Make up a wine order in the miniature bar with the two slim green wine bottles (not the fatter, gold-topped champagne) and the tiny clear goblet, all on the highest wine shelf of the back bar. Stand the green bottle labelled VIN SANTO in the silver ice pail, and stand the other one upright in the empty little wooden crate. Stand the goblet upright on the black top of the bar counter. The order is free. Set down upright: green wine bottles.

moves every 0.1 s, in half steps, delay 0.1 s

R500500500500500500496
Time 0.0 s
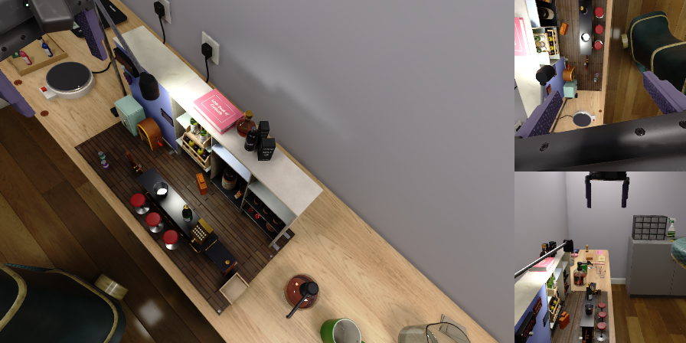C561 R448580318500600500453499412110e405494259

R501510501503494497500
R506524503507486493493
R508538503513480491500
R510546505516474488494
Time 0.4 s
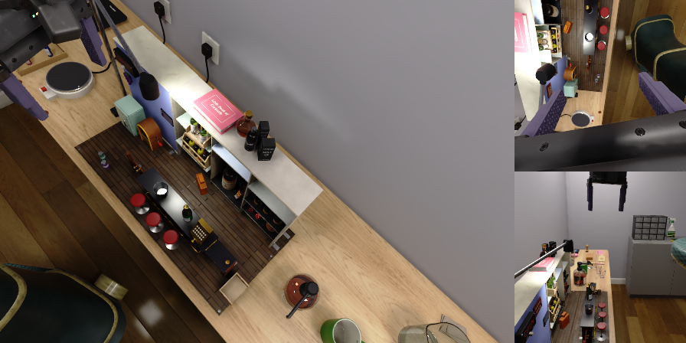C561 R449583319503600503459504409099e405494259

R511552503516472485500
R513554505515470484493
R513552505515472484500
R511552506515472484494
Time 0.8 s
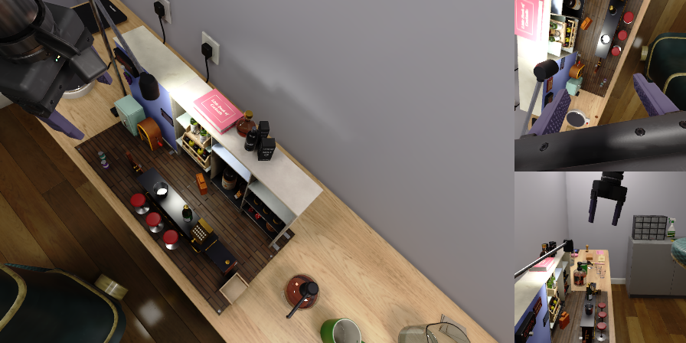C561 R452596320512598518483520404086e407494257

R511554503515472481500
R511554503513472479493
R511552506512472481500
R511552506511472479493
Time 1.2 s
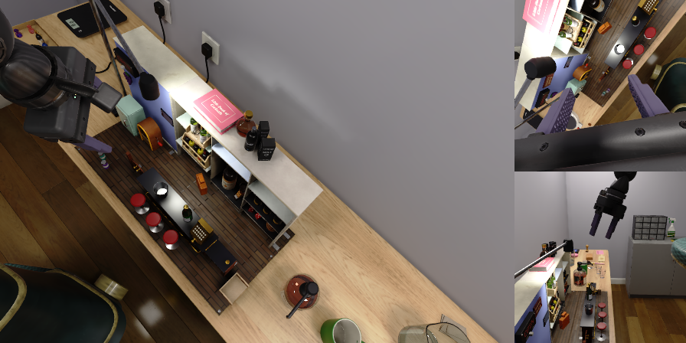C561 R454607321520593530504530405073e410495258

R511554506512474478500
R510554505511474476494
R510552505511474476500
R511552506509476475493
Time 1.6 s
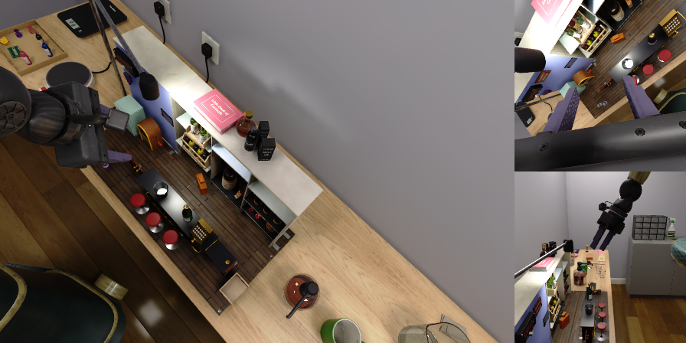C561 R457619322527586542529534411060e416500263

R514552506508478473500
R515550510510478472492
R518548513510480469500
R521548513508484468494
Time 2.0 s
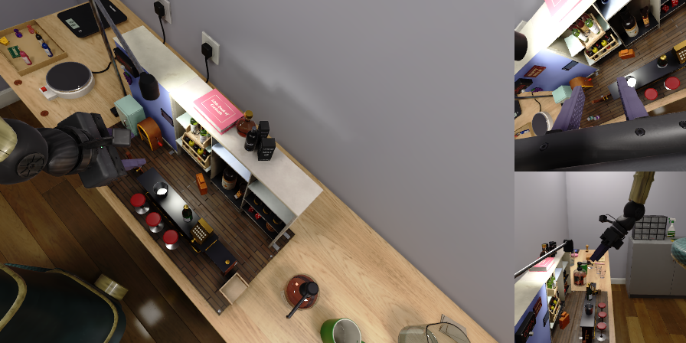C561 R460631324537575555553531421045e422511279

R523546519505486468500
R526542525505486468495
R534542534505488468500
R545544543504488466495e512584566
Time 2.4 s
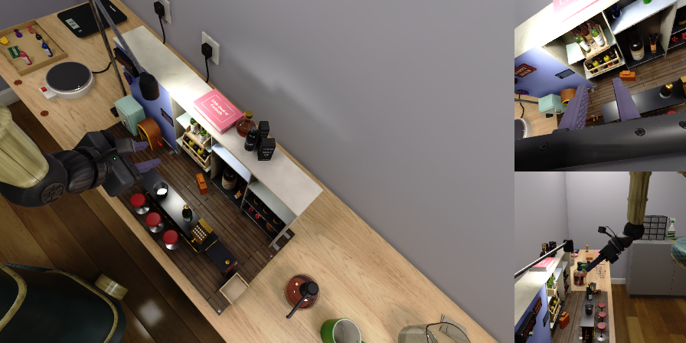C561 R465640328546564561566521428034e425522290

R553542554503490468500e505582561
R556534563501492469500e499576552
R550522554501494472500
R537514540501496480500
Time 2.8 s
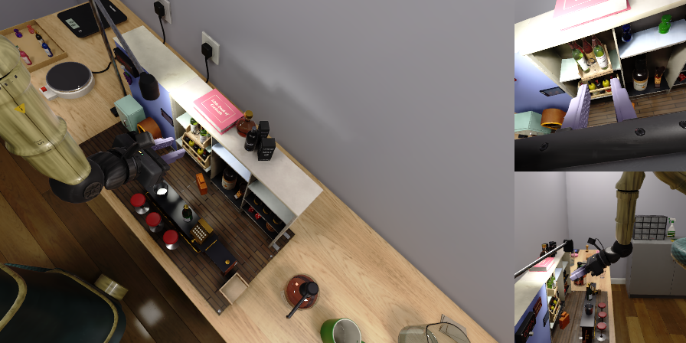C561 R478649341556550566575504434029e427543305

R522506523500498489500
R508500509500500494497
R500500500500500500497
hold
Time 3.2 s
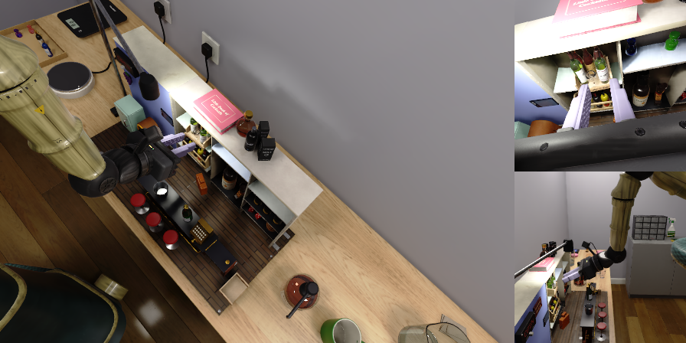C561 R480650344558547567576500435026e427546307

R500500500500500500500
hold
hold
R501498501
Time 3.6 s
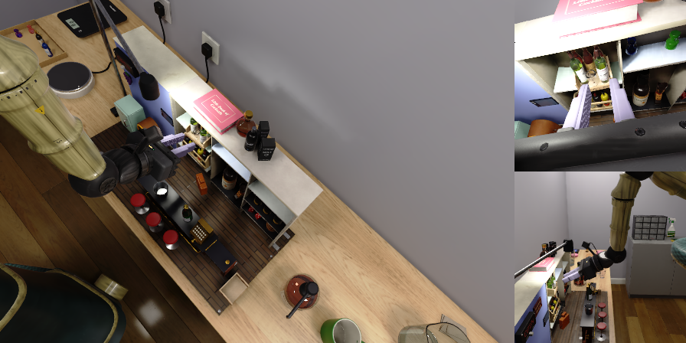C561 R480650344558547567576500435026e427546307

R510498505
R521500511
R523500516
R523500519
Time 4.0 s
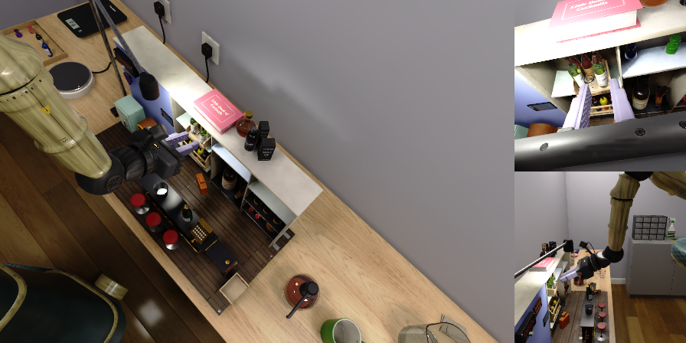C561 R484650346558547567576500435026e428547306

R520498522
R519500523
R516500520
R515498516
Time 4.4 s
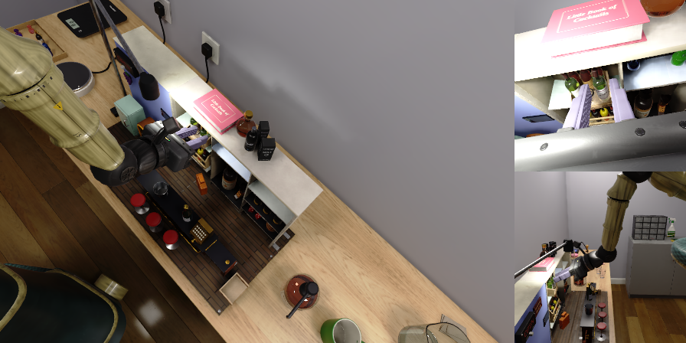C561 R488650351558547567576500435026e429548306

R512498513
R510500510
R505500506
hold
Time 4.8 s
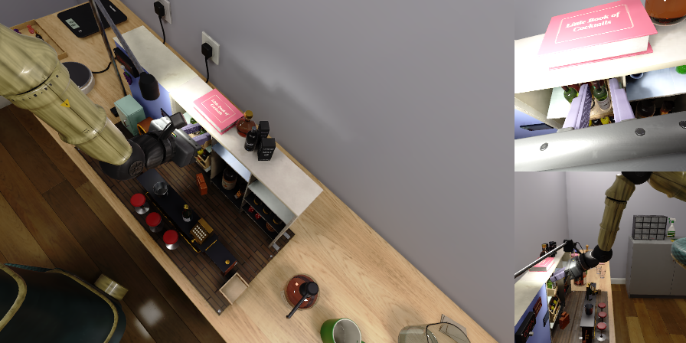C561 R490650353558547567576500435026e430549306

hold
R500500500500500500496
R500500500
R500500500500500500496
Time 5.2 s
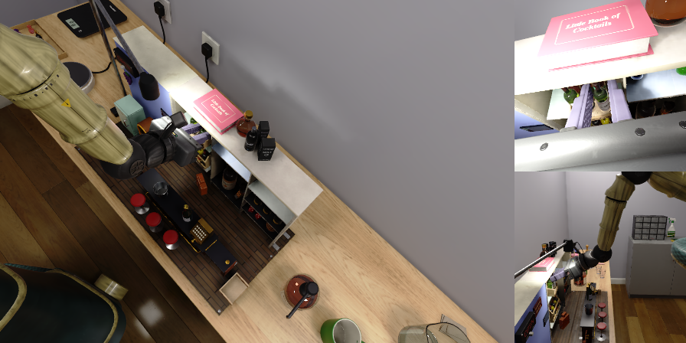C561 R491650354558547567576500435022e430549306

hold
R499498499500500500496
hold
R500498500500500500496
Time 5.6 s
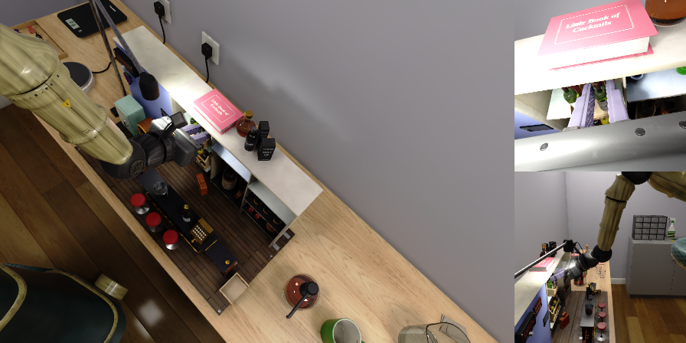C561 R490650354558547567576500435017e430549306

R500496500
R500492500
hold
hold
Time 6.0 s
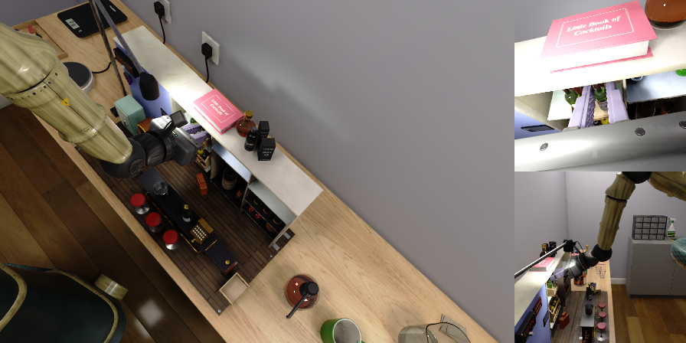C561 R491649354558547567576500435017e430548306

hold
R492500491e493498504
R482500481e491496505
R477498475
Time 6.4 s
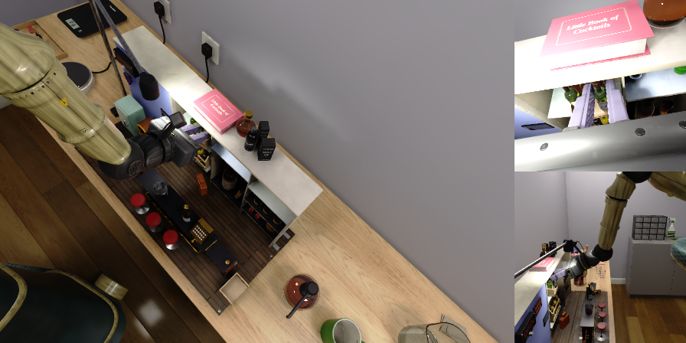C561 R489649352557547567576500435017e428547306

R475498474
R472500466
R463502458
R447504446
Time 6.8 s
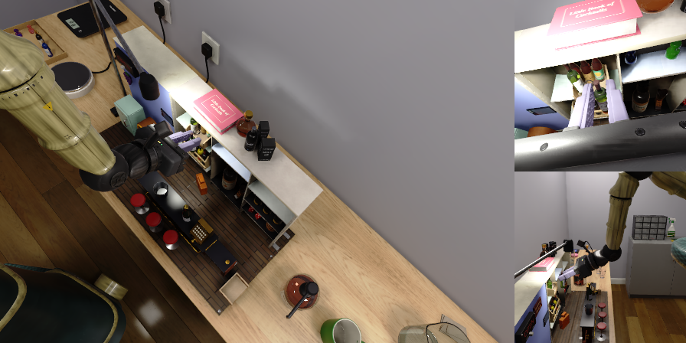C561 R482649344558547567576500435017e428545306

R436510437e494506505
R433524437e494524514
R438540443e499546520
R455560460
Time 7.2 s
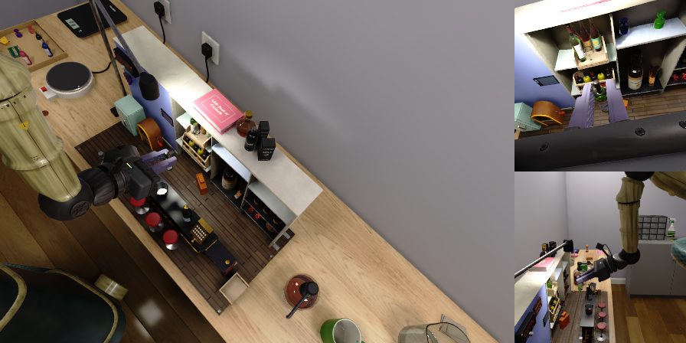C561 R470653332558547567576500435017e427547307

R474574478
R489566488
R497546497
R499524499
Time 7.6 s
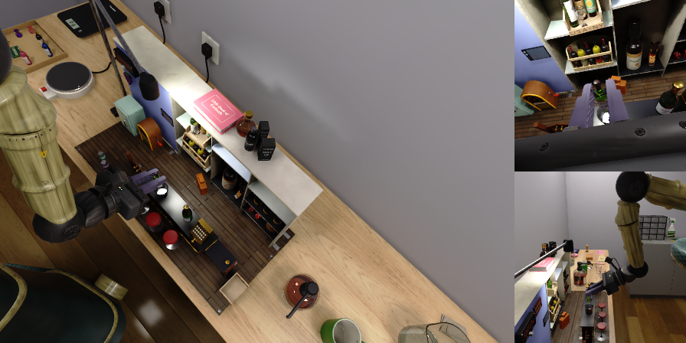C561 R465666328558547567576500435017e429562311

hold
R500500500
hold
R500500500
R499508501
R497518503
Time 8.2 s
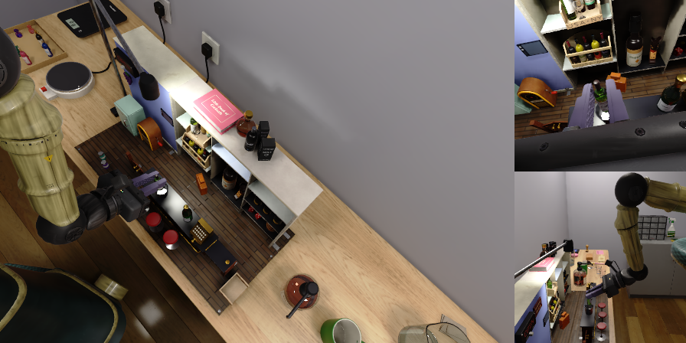C561 R465669328558547567576500435017e430566311

R500528503
R501532501
R500530500e500530506
R499522499e497526506
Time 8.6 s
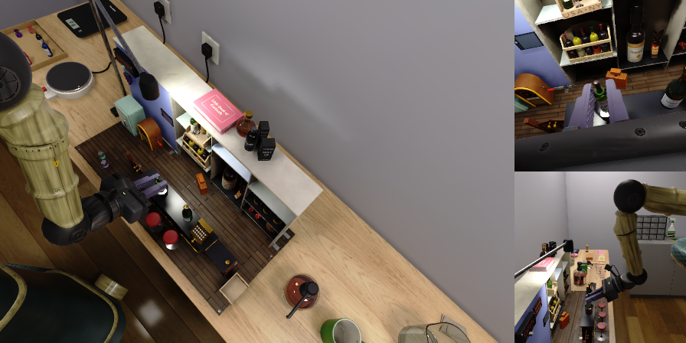C561 R465675328558547567576500435017e431573312

R499516499
R500512500
hold
hold
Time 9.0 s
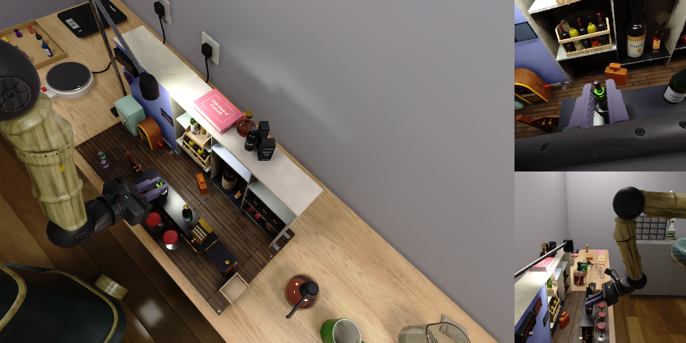C561 R465678328558547567576500435017e430575313

hold
R500500500
R500502500500500500514
hold
hold
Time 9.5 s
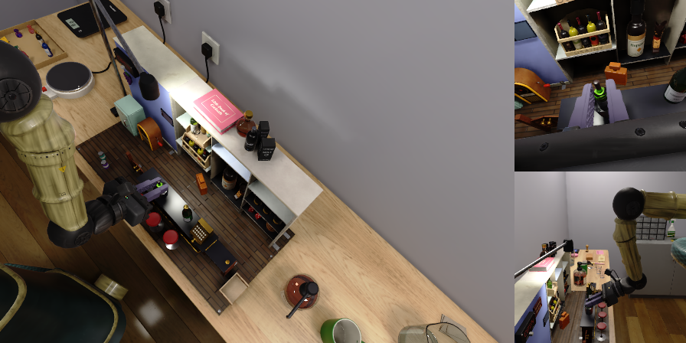C561 R465678328558547567576500435020e431576313

hold
R497496500
R497482500
R500466500
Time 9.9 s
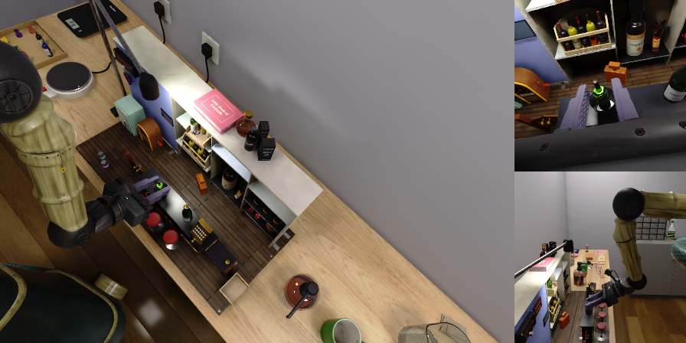C561 R465678328558547567576500434031e430576313

R503444503
R504426513500500500497
R507422529500500500497e478416494
R512428546e472420493
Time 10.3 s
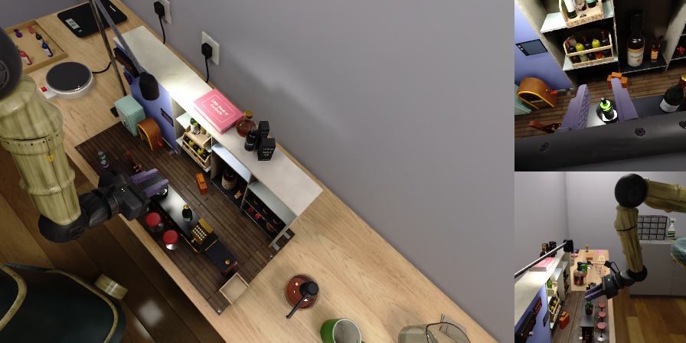C561 R465665330558547567576500435028e428559311

R520436560e469430493
R527448568
R534462569
R536476562
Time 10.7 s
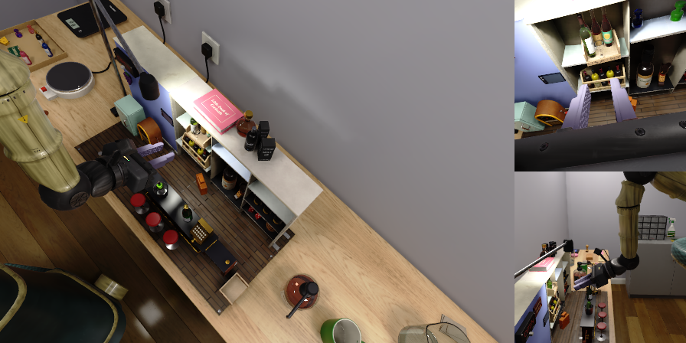C561 R470653343558547567576500435028e423547310

R532488546
R524494529
R512498513
R504500504
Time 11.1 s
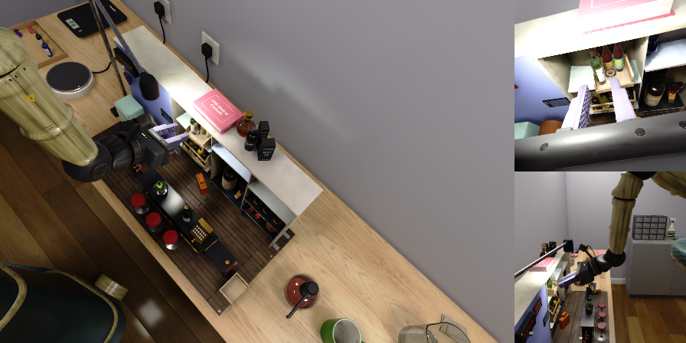C561 R477650352558547567576500435028e423546309

hold
hold
R508498509
R516498518
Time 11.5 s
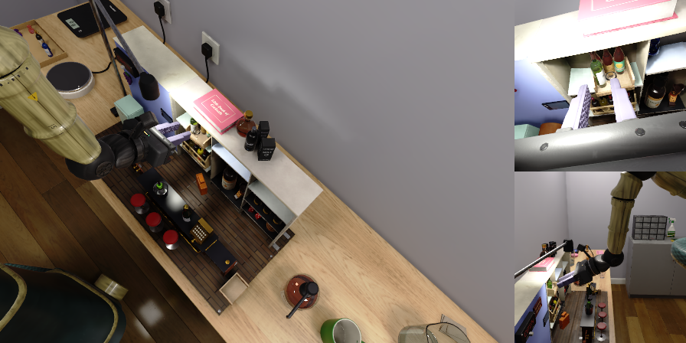C561 R477651352558547567576500435028e423547309

R519500523
R519500523
R518498522
R516498518
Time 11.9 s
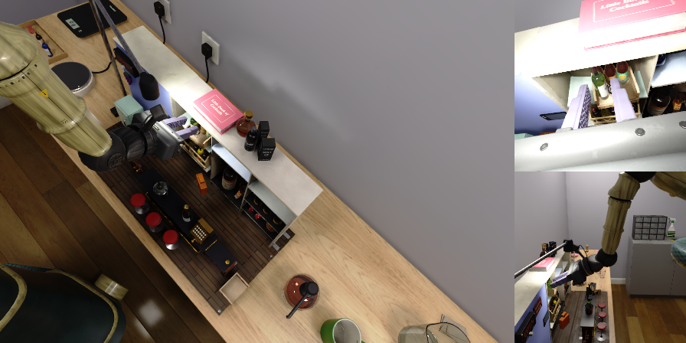C561 R481650358558547567576500435028e424548309

R514500515
R509498513
hold
R504500499
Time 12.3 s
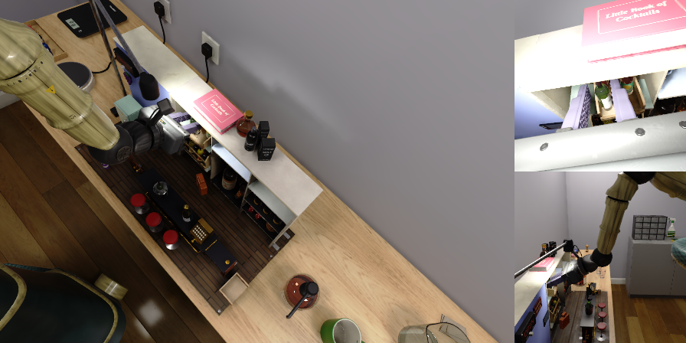C561 R483650361557547567576500435028e425549309

hold
R500500497500500500496
hold
R500498500500500500496
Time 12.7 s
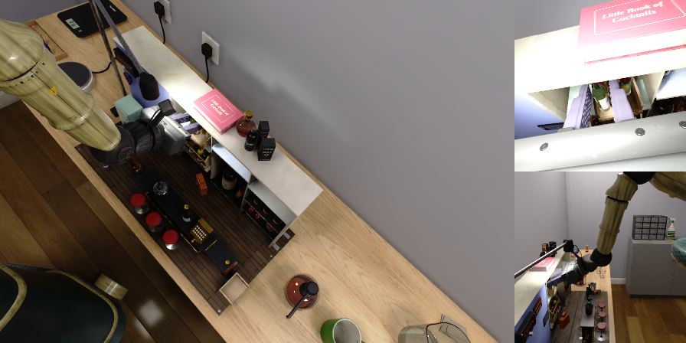C561 R484651360558547567576500435024e425549309

R499498501
R499500501500500500496e494504505
R497500503
R499500501500500500496
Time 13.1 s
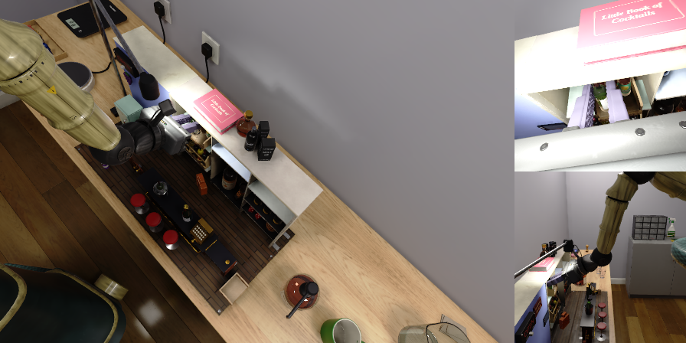C561 R484650360558547567576500435018e425549309

hold
R500498500
R499494499500500500506
hold
R500496500
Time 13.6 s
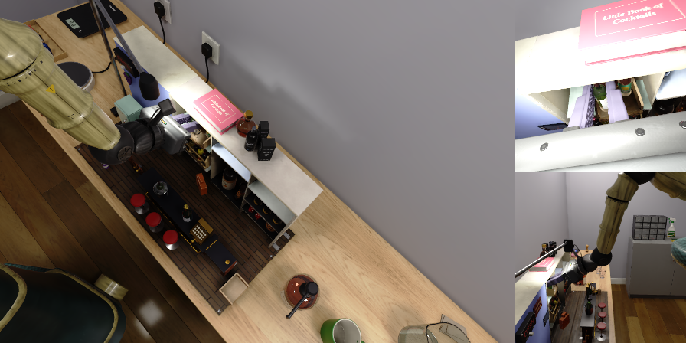C561 R484650360558547567576500435017e424548309

hold
hold
R497498500
R492498497
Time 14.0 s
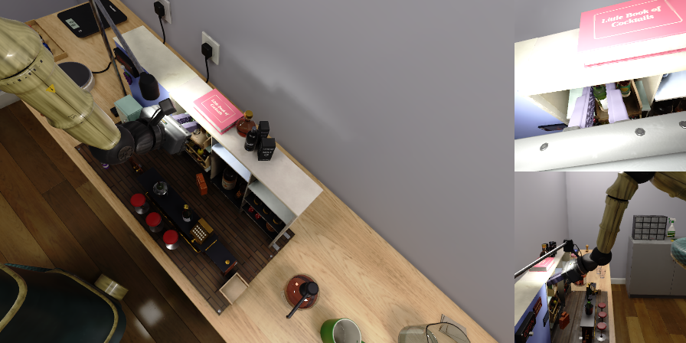C561 R484650360558547567576500434017e424548309

R488500487
R482500481
R477498478
R473498474
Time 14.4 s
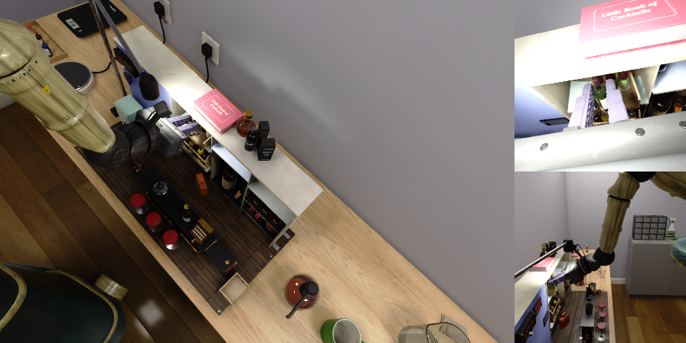C561 R481649357558547567576500435017e424547309

R469500463
R481502444
R509504421e528500483
R535508405
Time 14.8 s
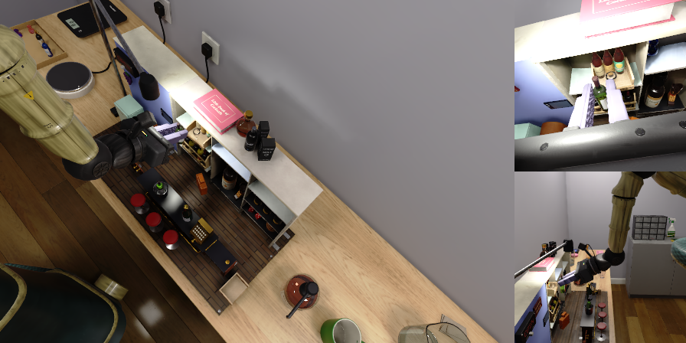C561 R476649350558547567576500435017e424545308

R547510401
R552510403
R552508406
R553506404e557516453
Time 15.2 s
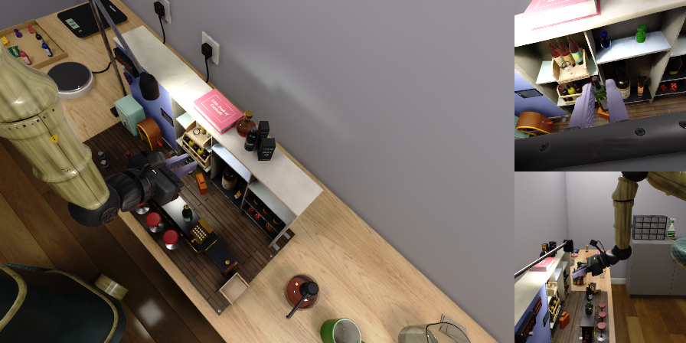C561 R486652326558547567576500435017e439548297

R553508404e554518452
R553508404e554520447
R553508407e553520443
R552508406e550520440
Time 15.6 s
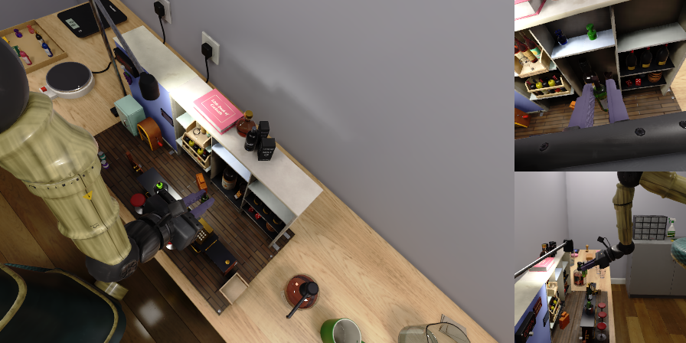C561 R498653306558547567576500435017e451552286

R549506406e548522439
R553508404e543522441
R555512403
R550524410
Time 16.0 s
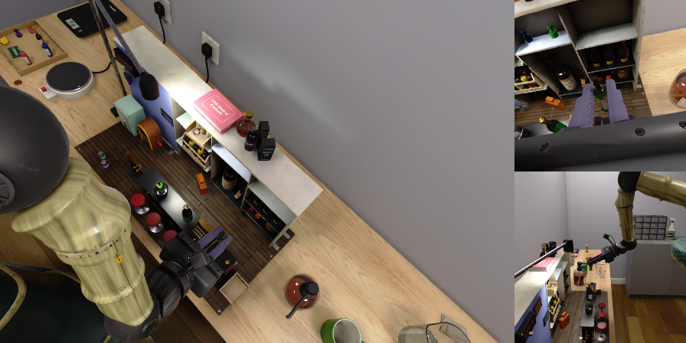C561 R508655288557547567576500435017e458555276

R544544418
R533570439
R518592467e525594474
R506602489e515598489
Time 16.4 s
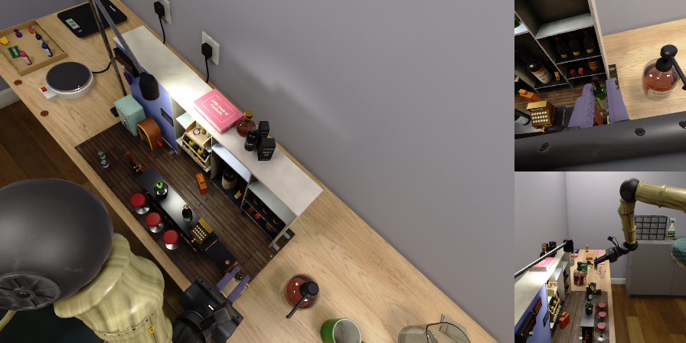C561 R517665271557547567576501435017e467567263

R500602497499500499500
R499590501
R500570500
R500542500
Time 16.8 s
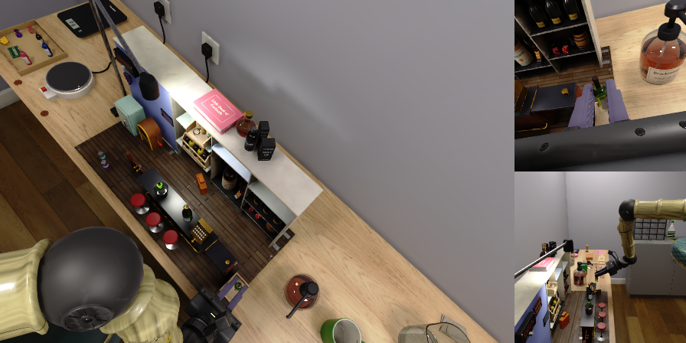C561 R518688269558547567576500435017e470590259

R499516501
R499502501
R497498500
hold
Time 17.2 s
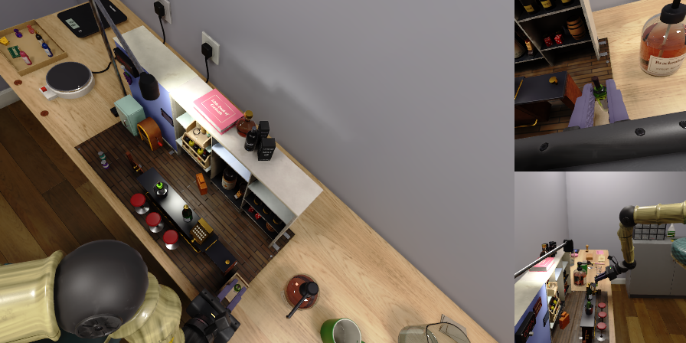C561 R518692269558547567576500435017e470592258

hold
hold
R503498506
hold
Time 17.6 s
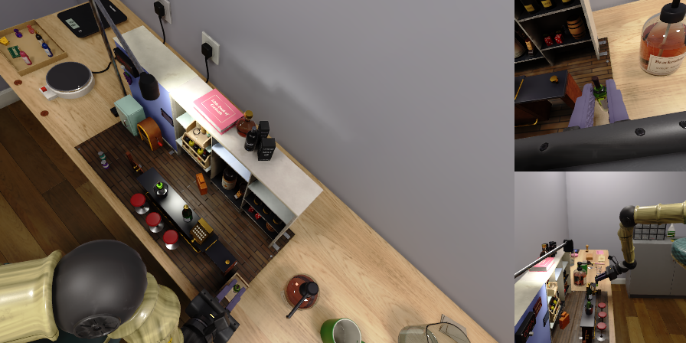C561 R518692269558547567576500435017e470592259

hold
hold
R499508499
R499518499
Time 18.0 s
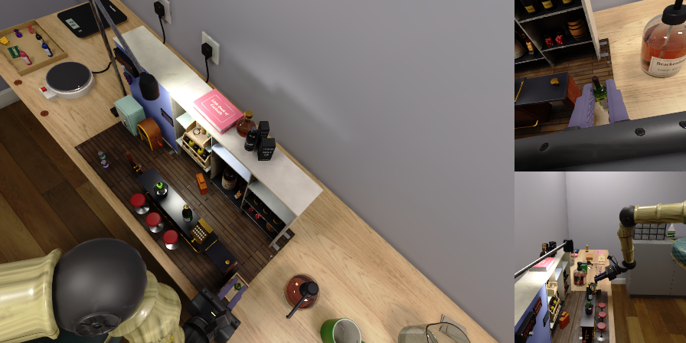C561 R519692270557547567576500435017e470592259

R500528497
R500532497e496534498
R497528500
R497522503
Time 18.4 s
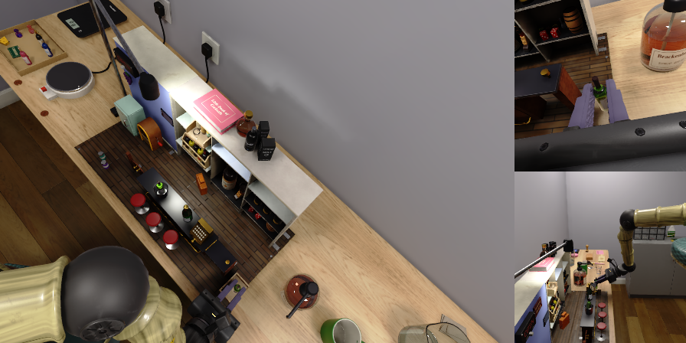C561 R519697270557547567576500435017e469598258

R500516500
R502512496
R502506496
hold
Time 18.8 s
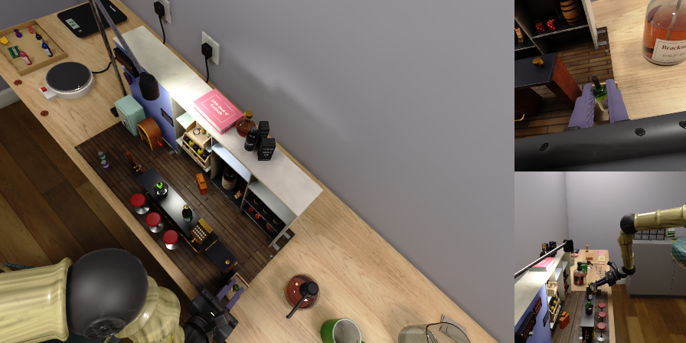C561 R518701270558547567576500435017e469601258

hold
hold
R499500501500500500514
hold
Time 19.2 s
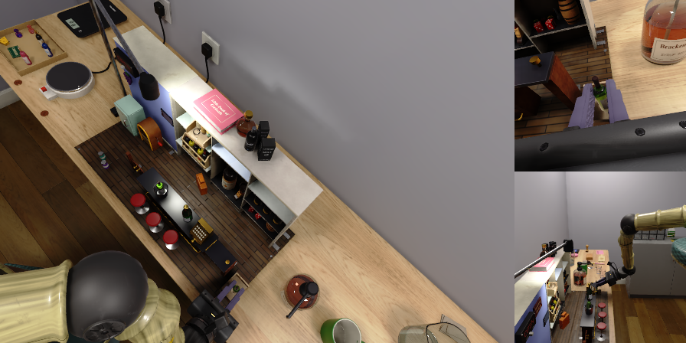C561 R519701269558547567576500435017e469602257

R498500504
R499498501
R499494501
R500476500
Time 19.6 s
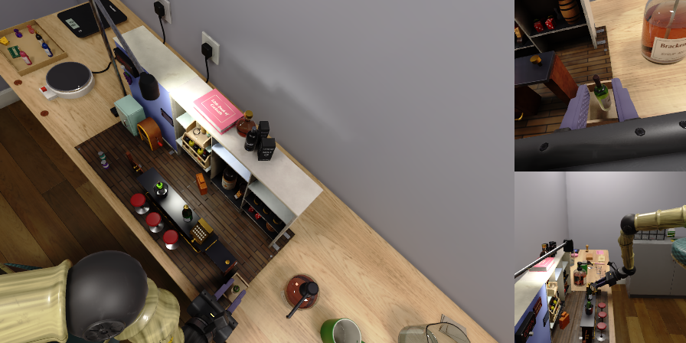C561 R518701269558547567576500435031e469601257

R501452501
R500424503
R499406501e502416520
R500396500e498406521
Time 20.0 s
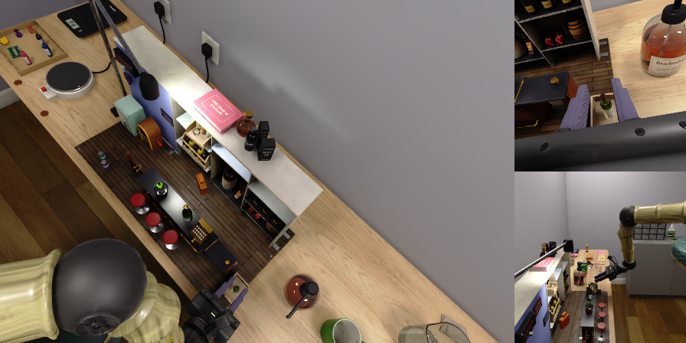C561 R518689270558547567576500435031e470592259

R499392501e494404514
R500392500e488398511
R494400505e483408514
R483410526
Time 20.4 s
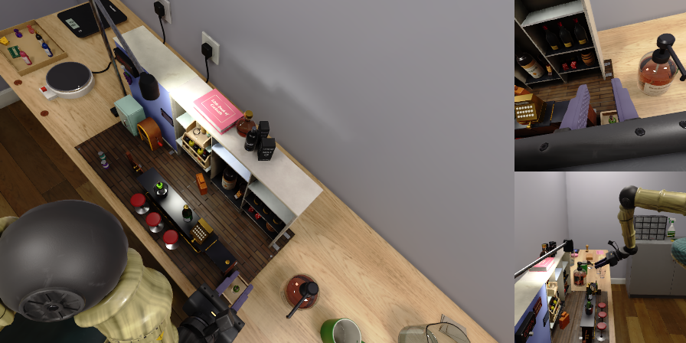C561 R518663270558547567576500435031e467566263

R464432552
R452464572
R447490582500500500497e465478560
R445502584e464490564
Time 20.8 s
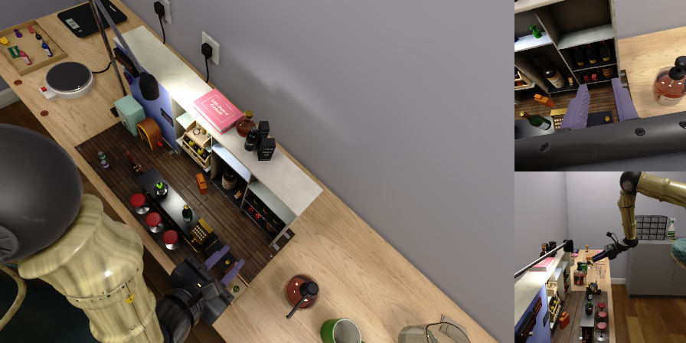C561 R509654284558547567576500435028e460555274

R442502590e461492564
R442502590e458494564
R442504590
R440504588
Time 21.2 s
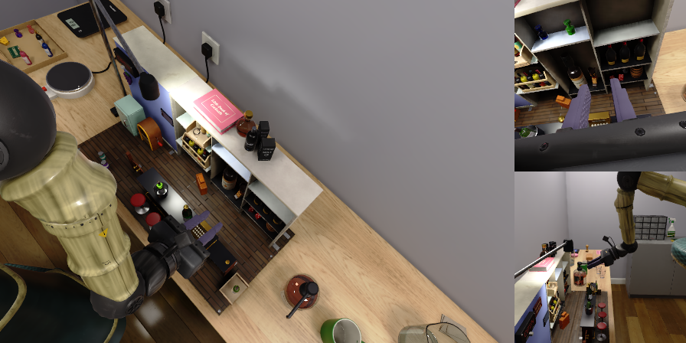C561 R498655301558547567576500435028e453553284

R439502590
R440500591e446494556
R440500591501500501497e441496557
R442502590
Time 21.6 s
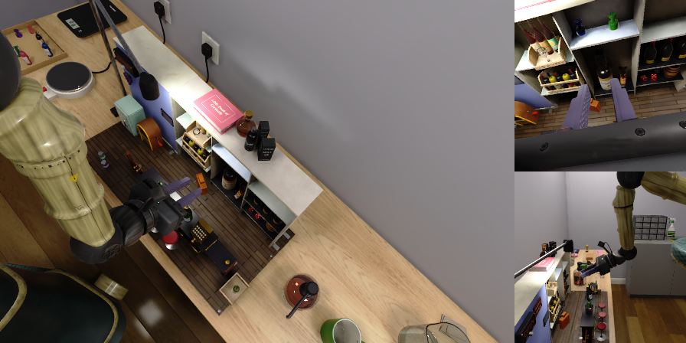C561 R483656323557547567576500435025e439551299

R447502590
R468502592
R494500588
R513500567
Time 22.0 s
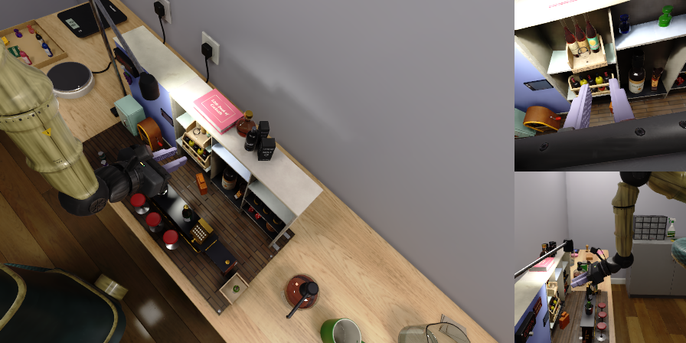C561 R476656340558547567576500435025e431551306

R520498545
R512498522
R504500504
R501500499
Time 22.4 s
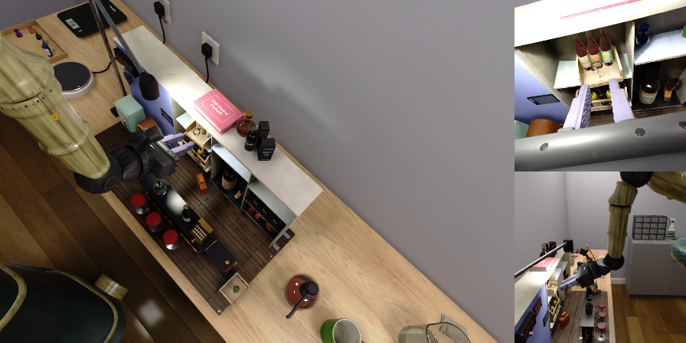C561 R479656348557547567576500435025e429551308

hold
hold
R501498499
R497498497
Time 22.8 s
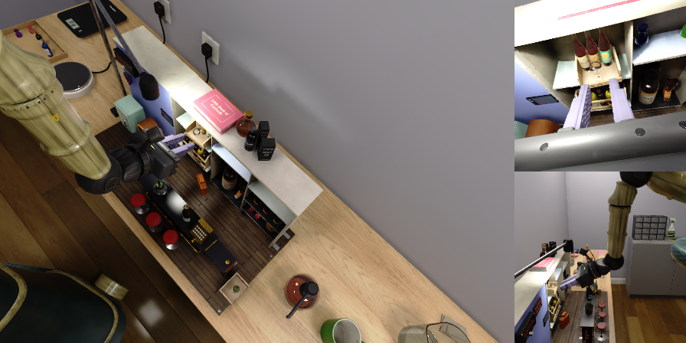C561 R480656348557547567576500435025e429551307

R493498498
R497500497
hold
hold
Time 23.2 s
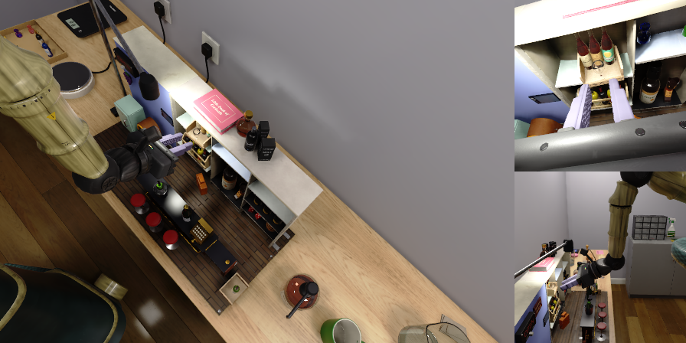C561 R479656348557547567576500435025e429551308

hold
R508498509
R518498516e496506504
R520500522e497508506
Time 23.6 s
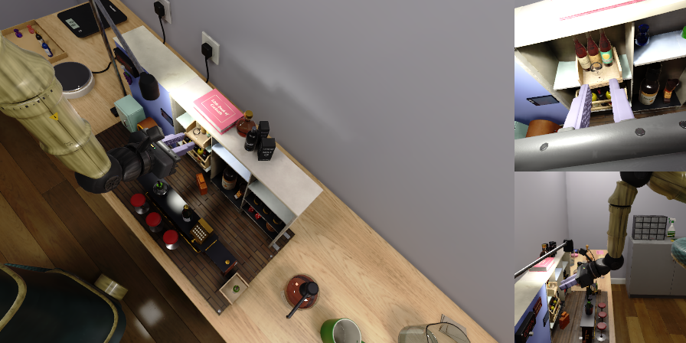C561 R480656349557547567576500435025e429551307

R517500525
R516498523
R515500519
R511498515
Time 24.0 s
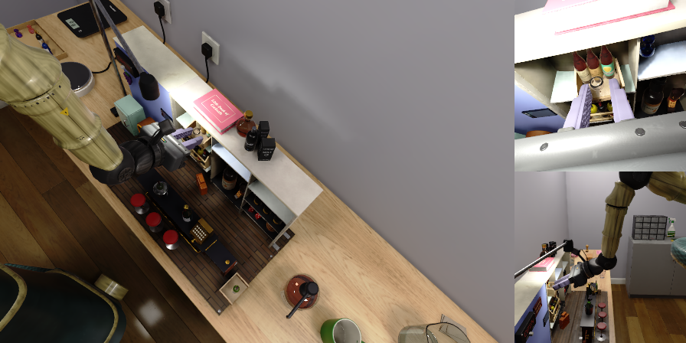C561 R485656354557547567576500435025e429553308

R507498513
R505498509
hold
hold
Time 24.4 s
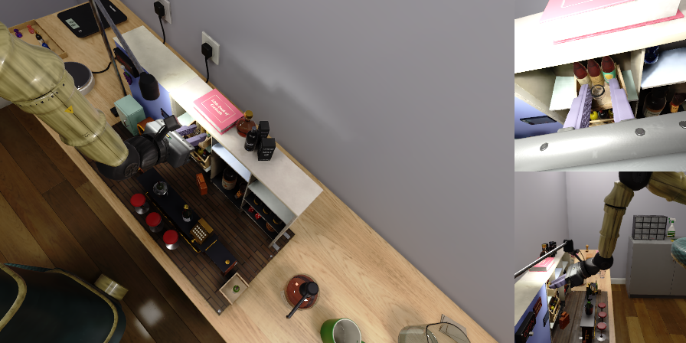C561 R486656356557547567576500435025e430553308

R497500500500500500497
hold
hold
R500500500500500500497
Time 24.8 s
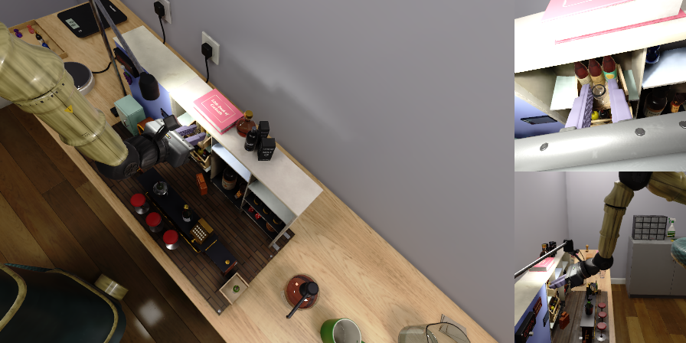C561 R486656356557547567576500435022e430553308

R501500499
R501498499500500500497
hold
R499500499500500500497
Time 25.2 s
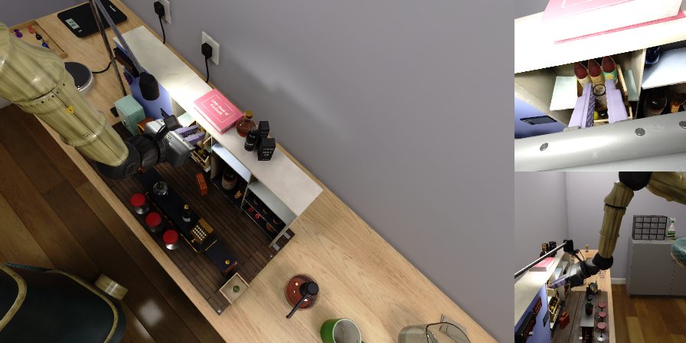C561 R486656356557547567576500435016e430553308

R499500499
R496498501499500499497
R499498501
R503494497
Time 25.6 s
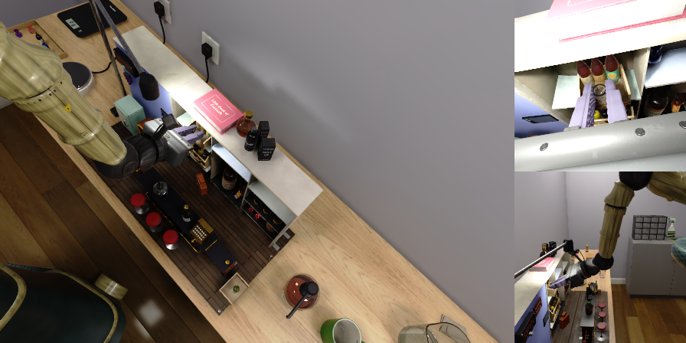C561 R485656356557547567576500435016e429553308

R504490496
R501490499
R500496500
hold
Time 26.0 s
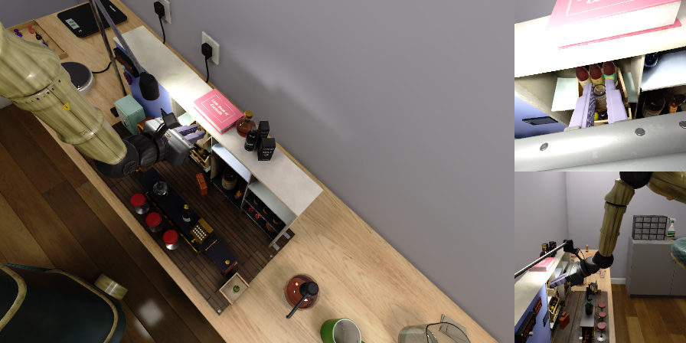C561 R486654356558547567576500435016e429552308

hold
hold
hold
R493500504
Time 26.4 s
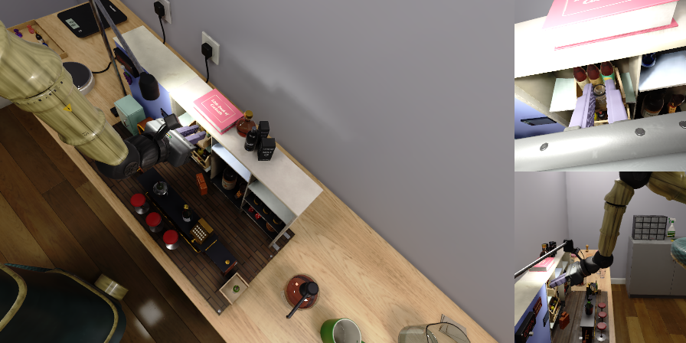C561 R487655355558547567576500435016e430552308

R493500504
R496500504
hold
hold
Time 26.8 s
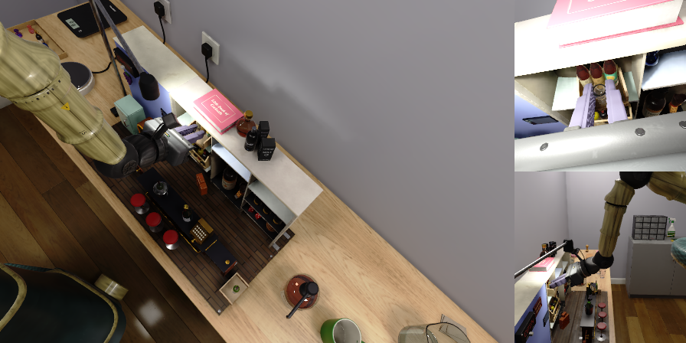C561 R486655356557547567576500435016e429552308

hold
R492500491
R484500482
R481498479
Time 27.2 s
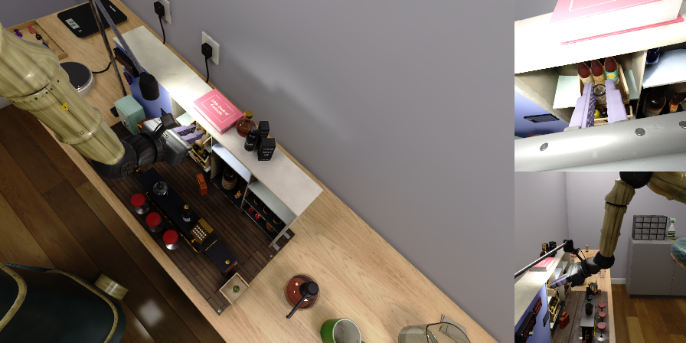C561 R484655354557547567576500435016e429551308

R484500477
R481500474
R473502471
R456508464
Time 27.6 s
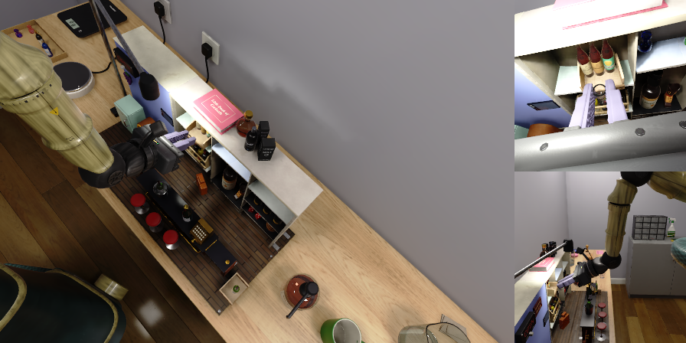C561 R480655350557547567576500435016e429550308

R438516460e484514515
R422528466501500499500e474526527
R420540473
R430556475
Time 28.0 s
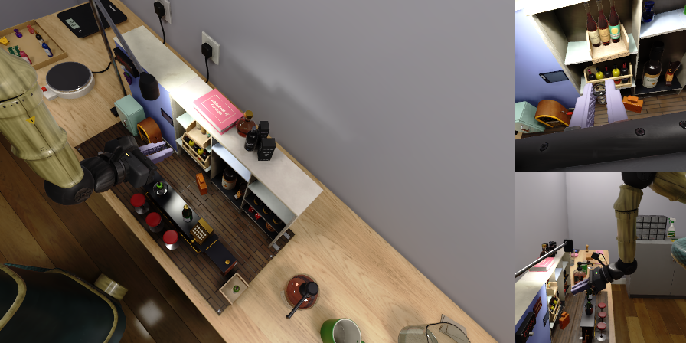C561 R465659342557547567576500435016e425553311

R444568478
R461578484
R476578492
R489564497e498566510
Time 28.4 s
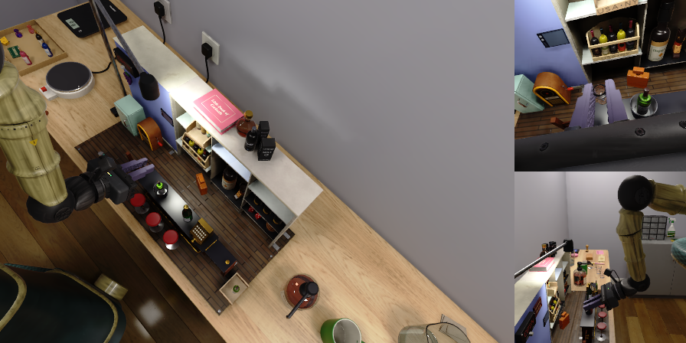C561 R455674338558547567576500435016e422568317

R496544501e496544507
R499522501e496522504
hold
R497500500
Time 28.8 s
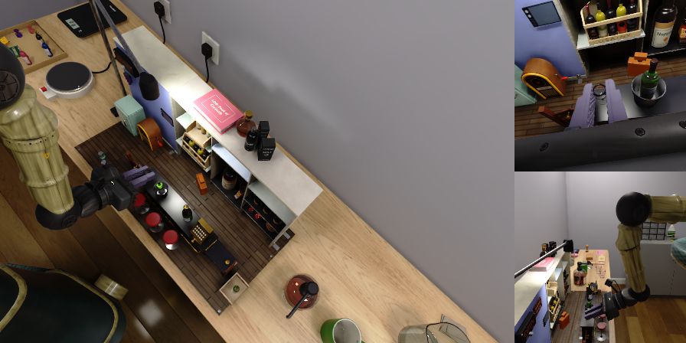C561 R455683338558547567576500435016e422579318

hold
hold
R500504500
R499510501
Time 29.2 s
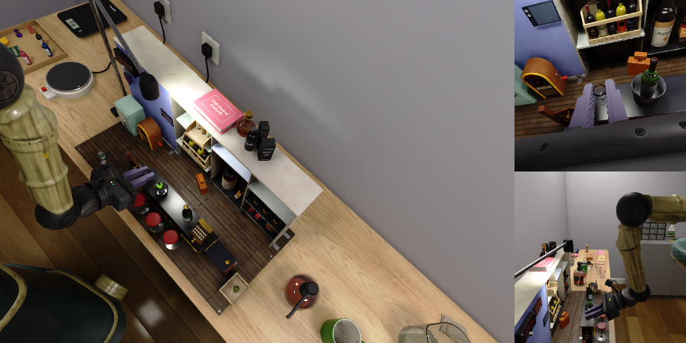C561 R454683338558547567576500435016e422579318

R500512500
R500512500
hold
R500502500
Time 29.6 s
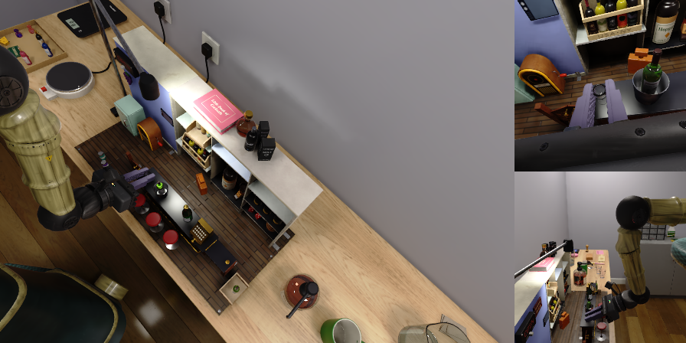C561 R454685338558547567576500435016e422582318

R501500499
hold
hold
R497500500
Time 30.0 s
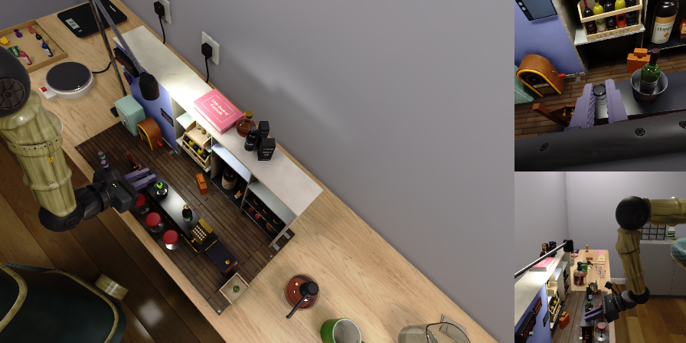C561 R455685338558547567576500435016e422582318

R496500501499500501515
R500500500
R506500497
R504498499
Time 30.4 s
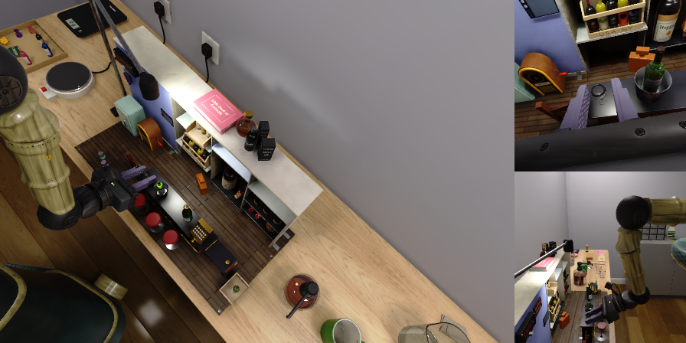C561 R454686338557547567576500435031e422581318

R497490497
R493476493
R488460490501500499507
R482446487
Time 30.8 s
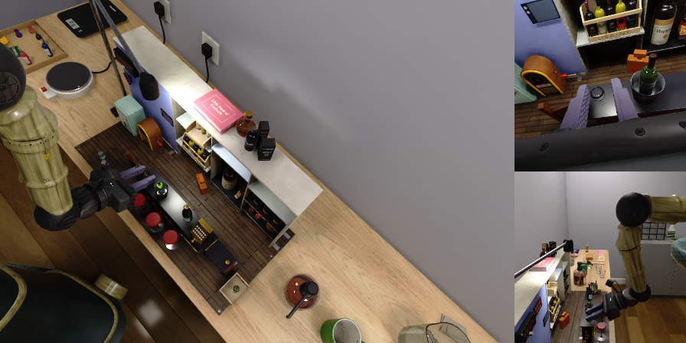C561 R454682337557547567576500435038e422579318

R477436484500500500512
R472430482
R472436485500500500505e480442499
R478450488
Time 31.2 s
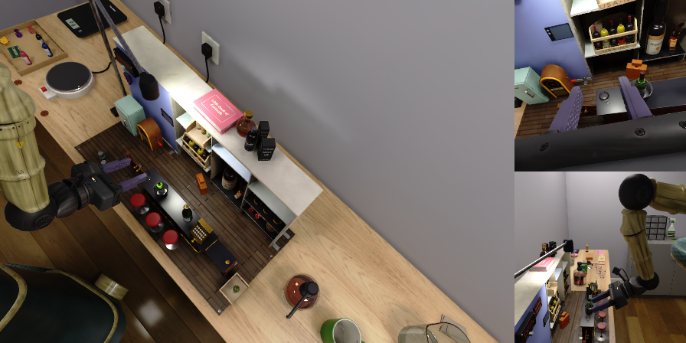C561 R449668333558547567576500435055e421567317

R488470492
hold
R499498501
hold
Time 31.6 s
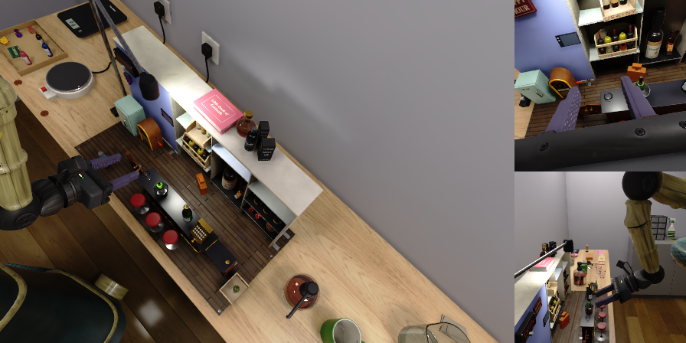C561 R446663332557547567576500435055e418561317

hold
hold
hold
R504500496
hold
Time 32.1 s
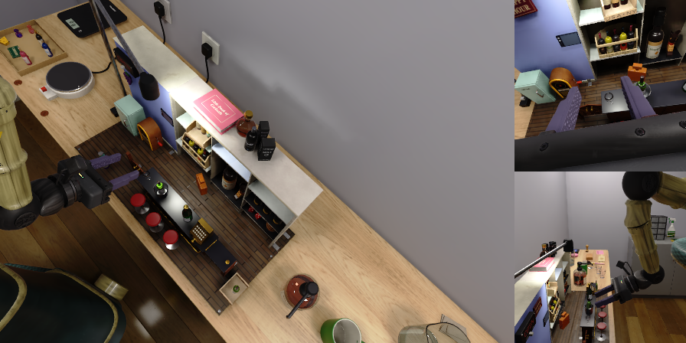C561 R446663332557547567576500435055e418561317

R503500497
hold
hold
R499498501
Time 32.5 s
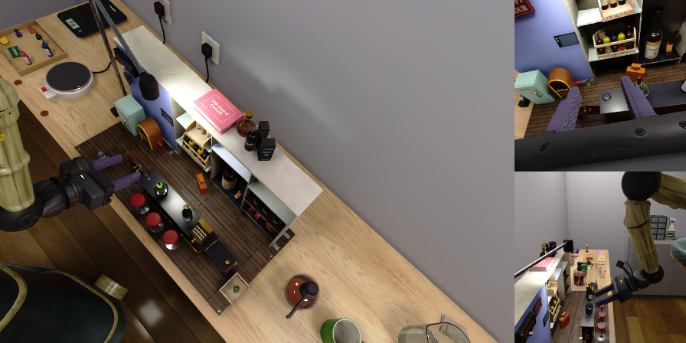C561 R446663332557547567576500435055e418561317

hold
R503500497
R501500499
hold
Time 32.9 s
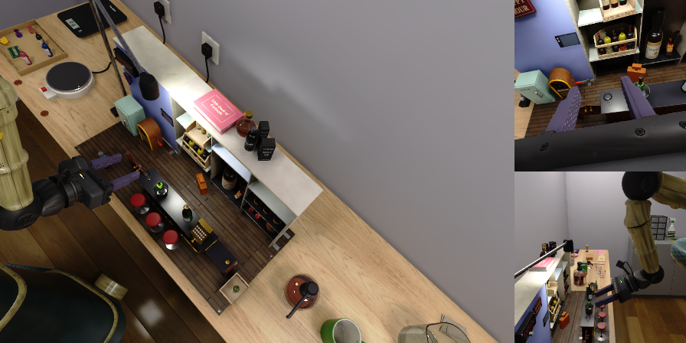C561 R447663331558547567576500435055e419561317

hold
hold
hold
hold
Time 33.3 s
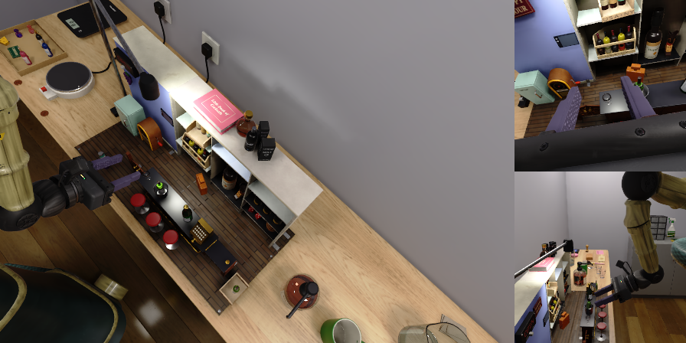C561 R447663331558547567576500435055e419561317

hold
hold
hold
hold
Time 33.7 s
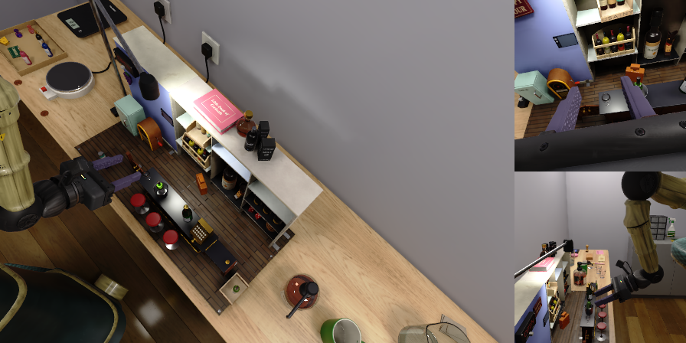C561 R447663331558547567576500435055e419561317

hold
hold
hold
hold
hold
hold
hold
hold
hold
hold
hold
R494500503
R500500500
hold
hold
hold
hold
hold
hold
hold
hold
hold
R496500501
hold
hold
R499498501
hold
hold
hold
hold
hold
R501500499
hold
R499500501
hold
R500500500
R504500496
hold
hold
R500498500
hold
hold
R497500500
hold
hold
hold
hold
hold
hold
hold
hold
hold
hold
hold
hold
hold
hold
R497500503
R500500500
R503500497
hold
hold
R500498500
hold
hold
hold
hold
hold
hold
hold
hold
hold
hold
hold
hold
hold
hold
hold
R499500501
hold
R494500503
R497500500
R503500497
R504500496
hold
hold
R500498500
hold
R499500501
hold
hold
hold
hold
hold
hold
hold
hold
hold
hold
hold
hold
hold
hold
R494498503
R499498501
R503500497
R504500496
hold
hold
hold
hold
hold
hold
hold
hold
R497500503
R497500503
done
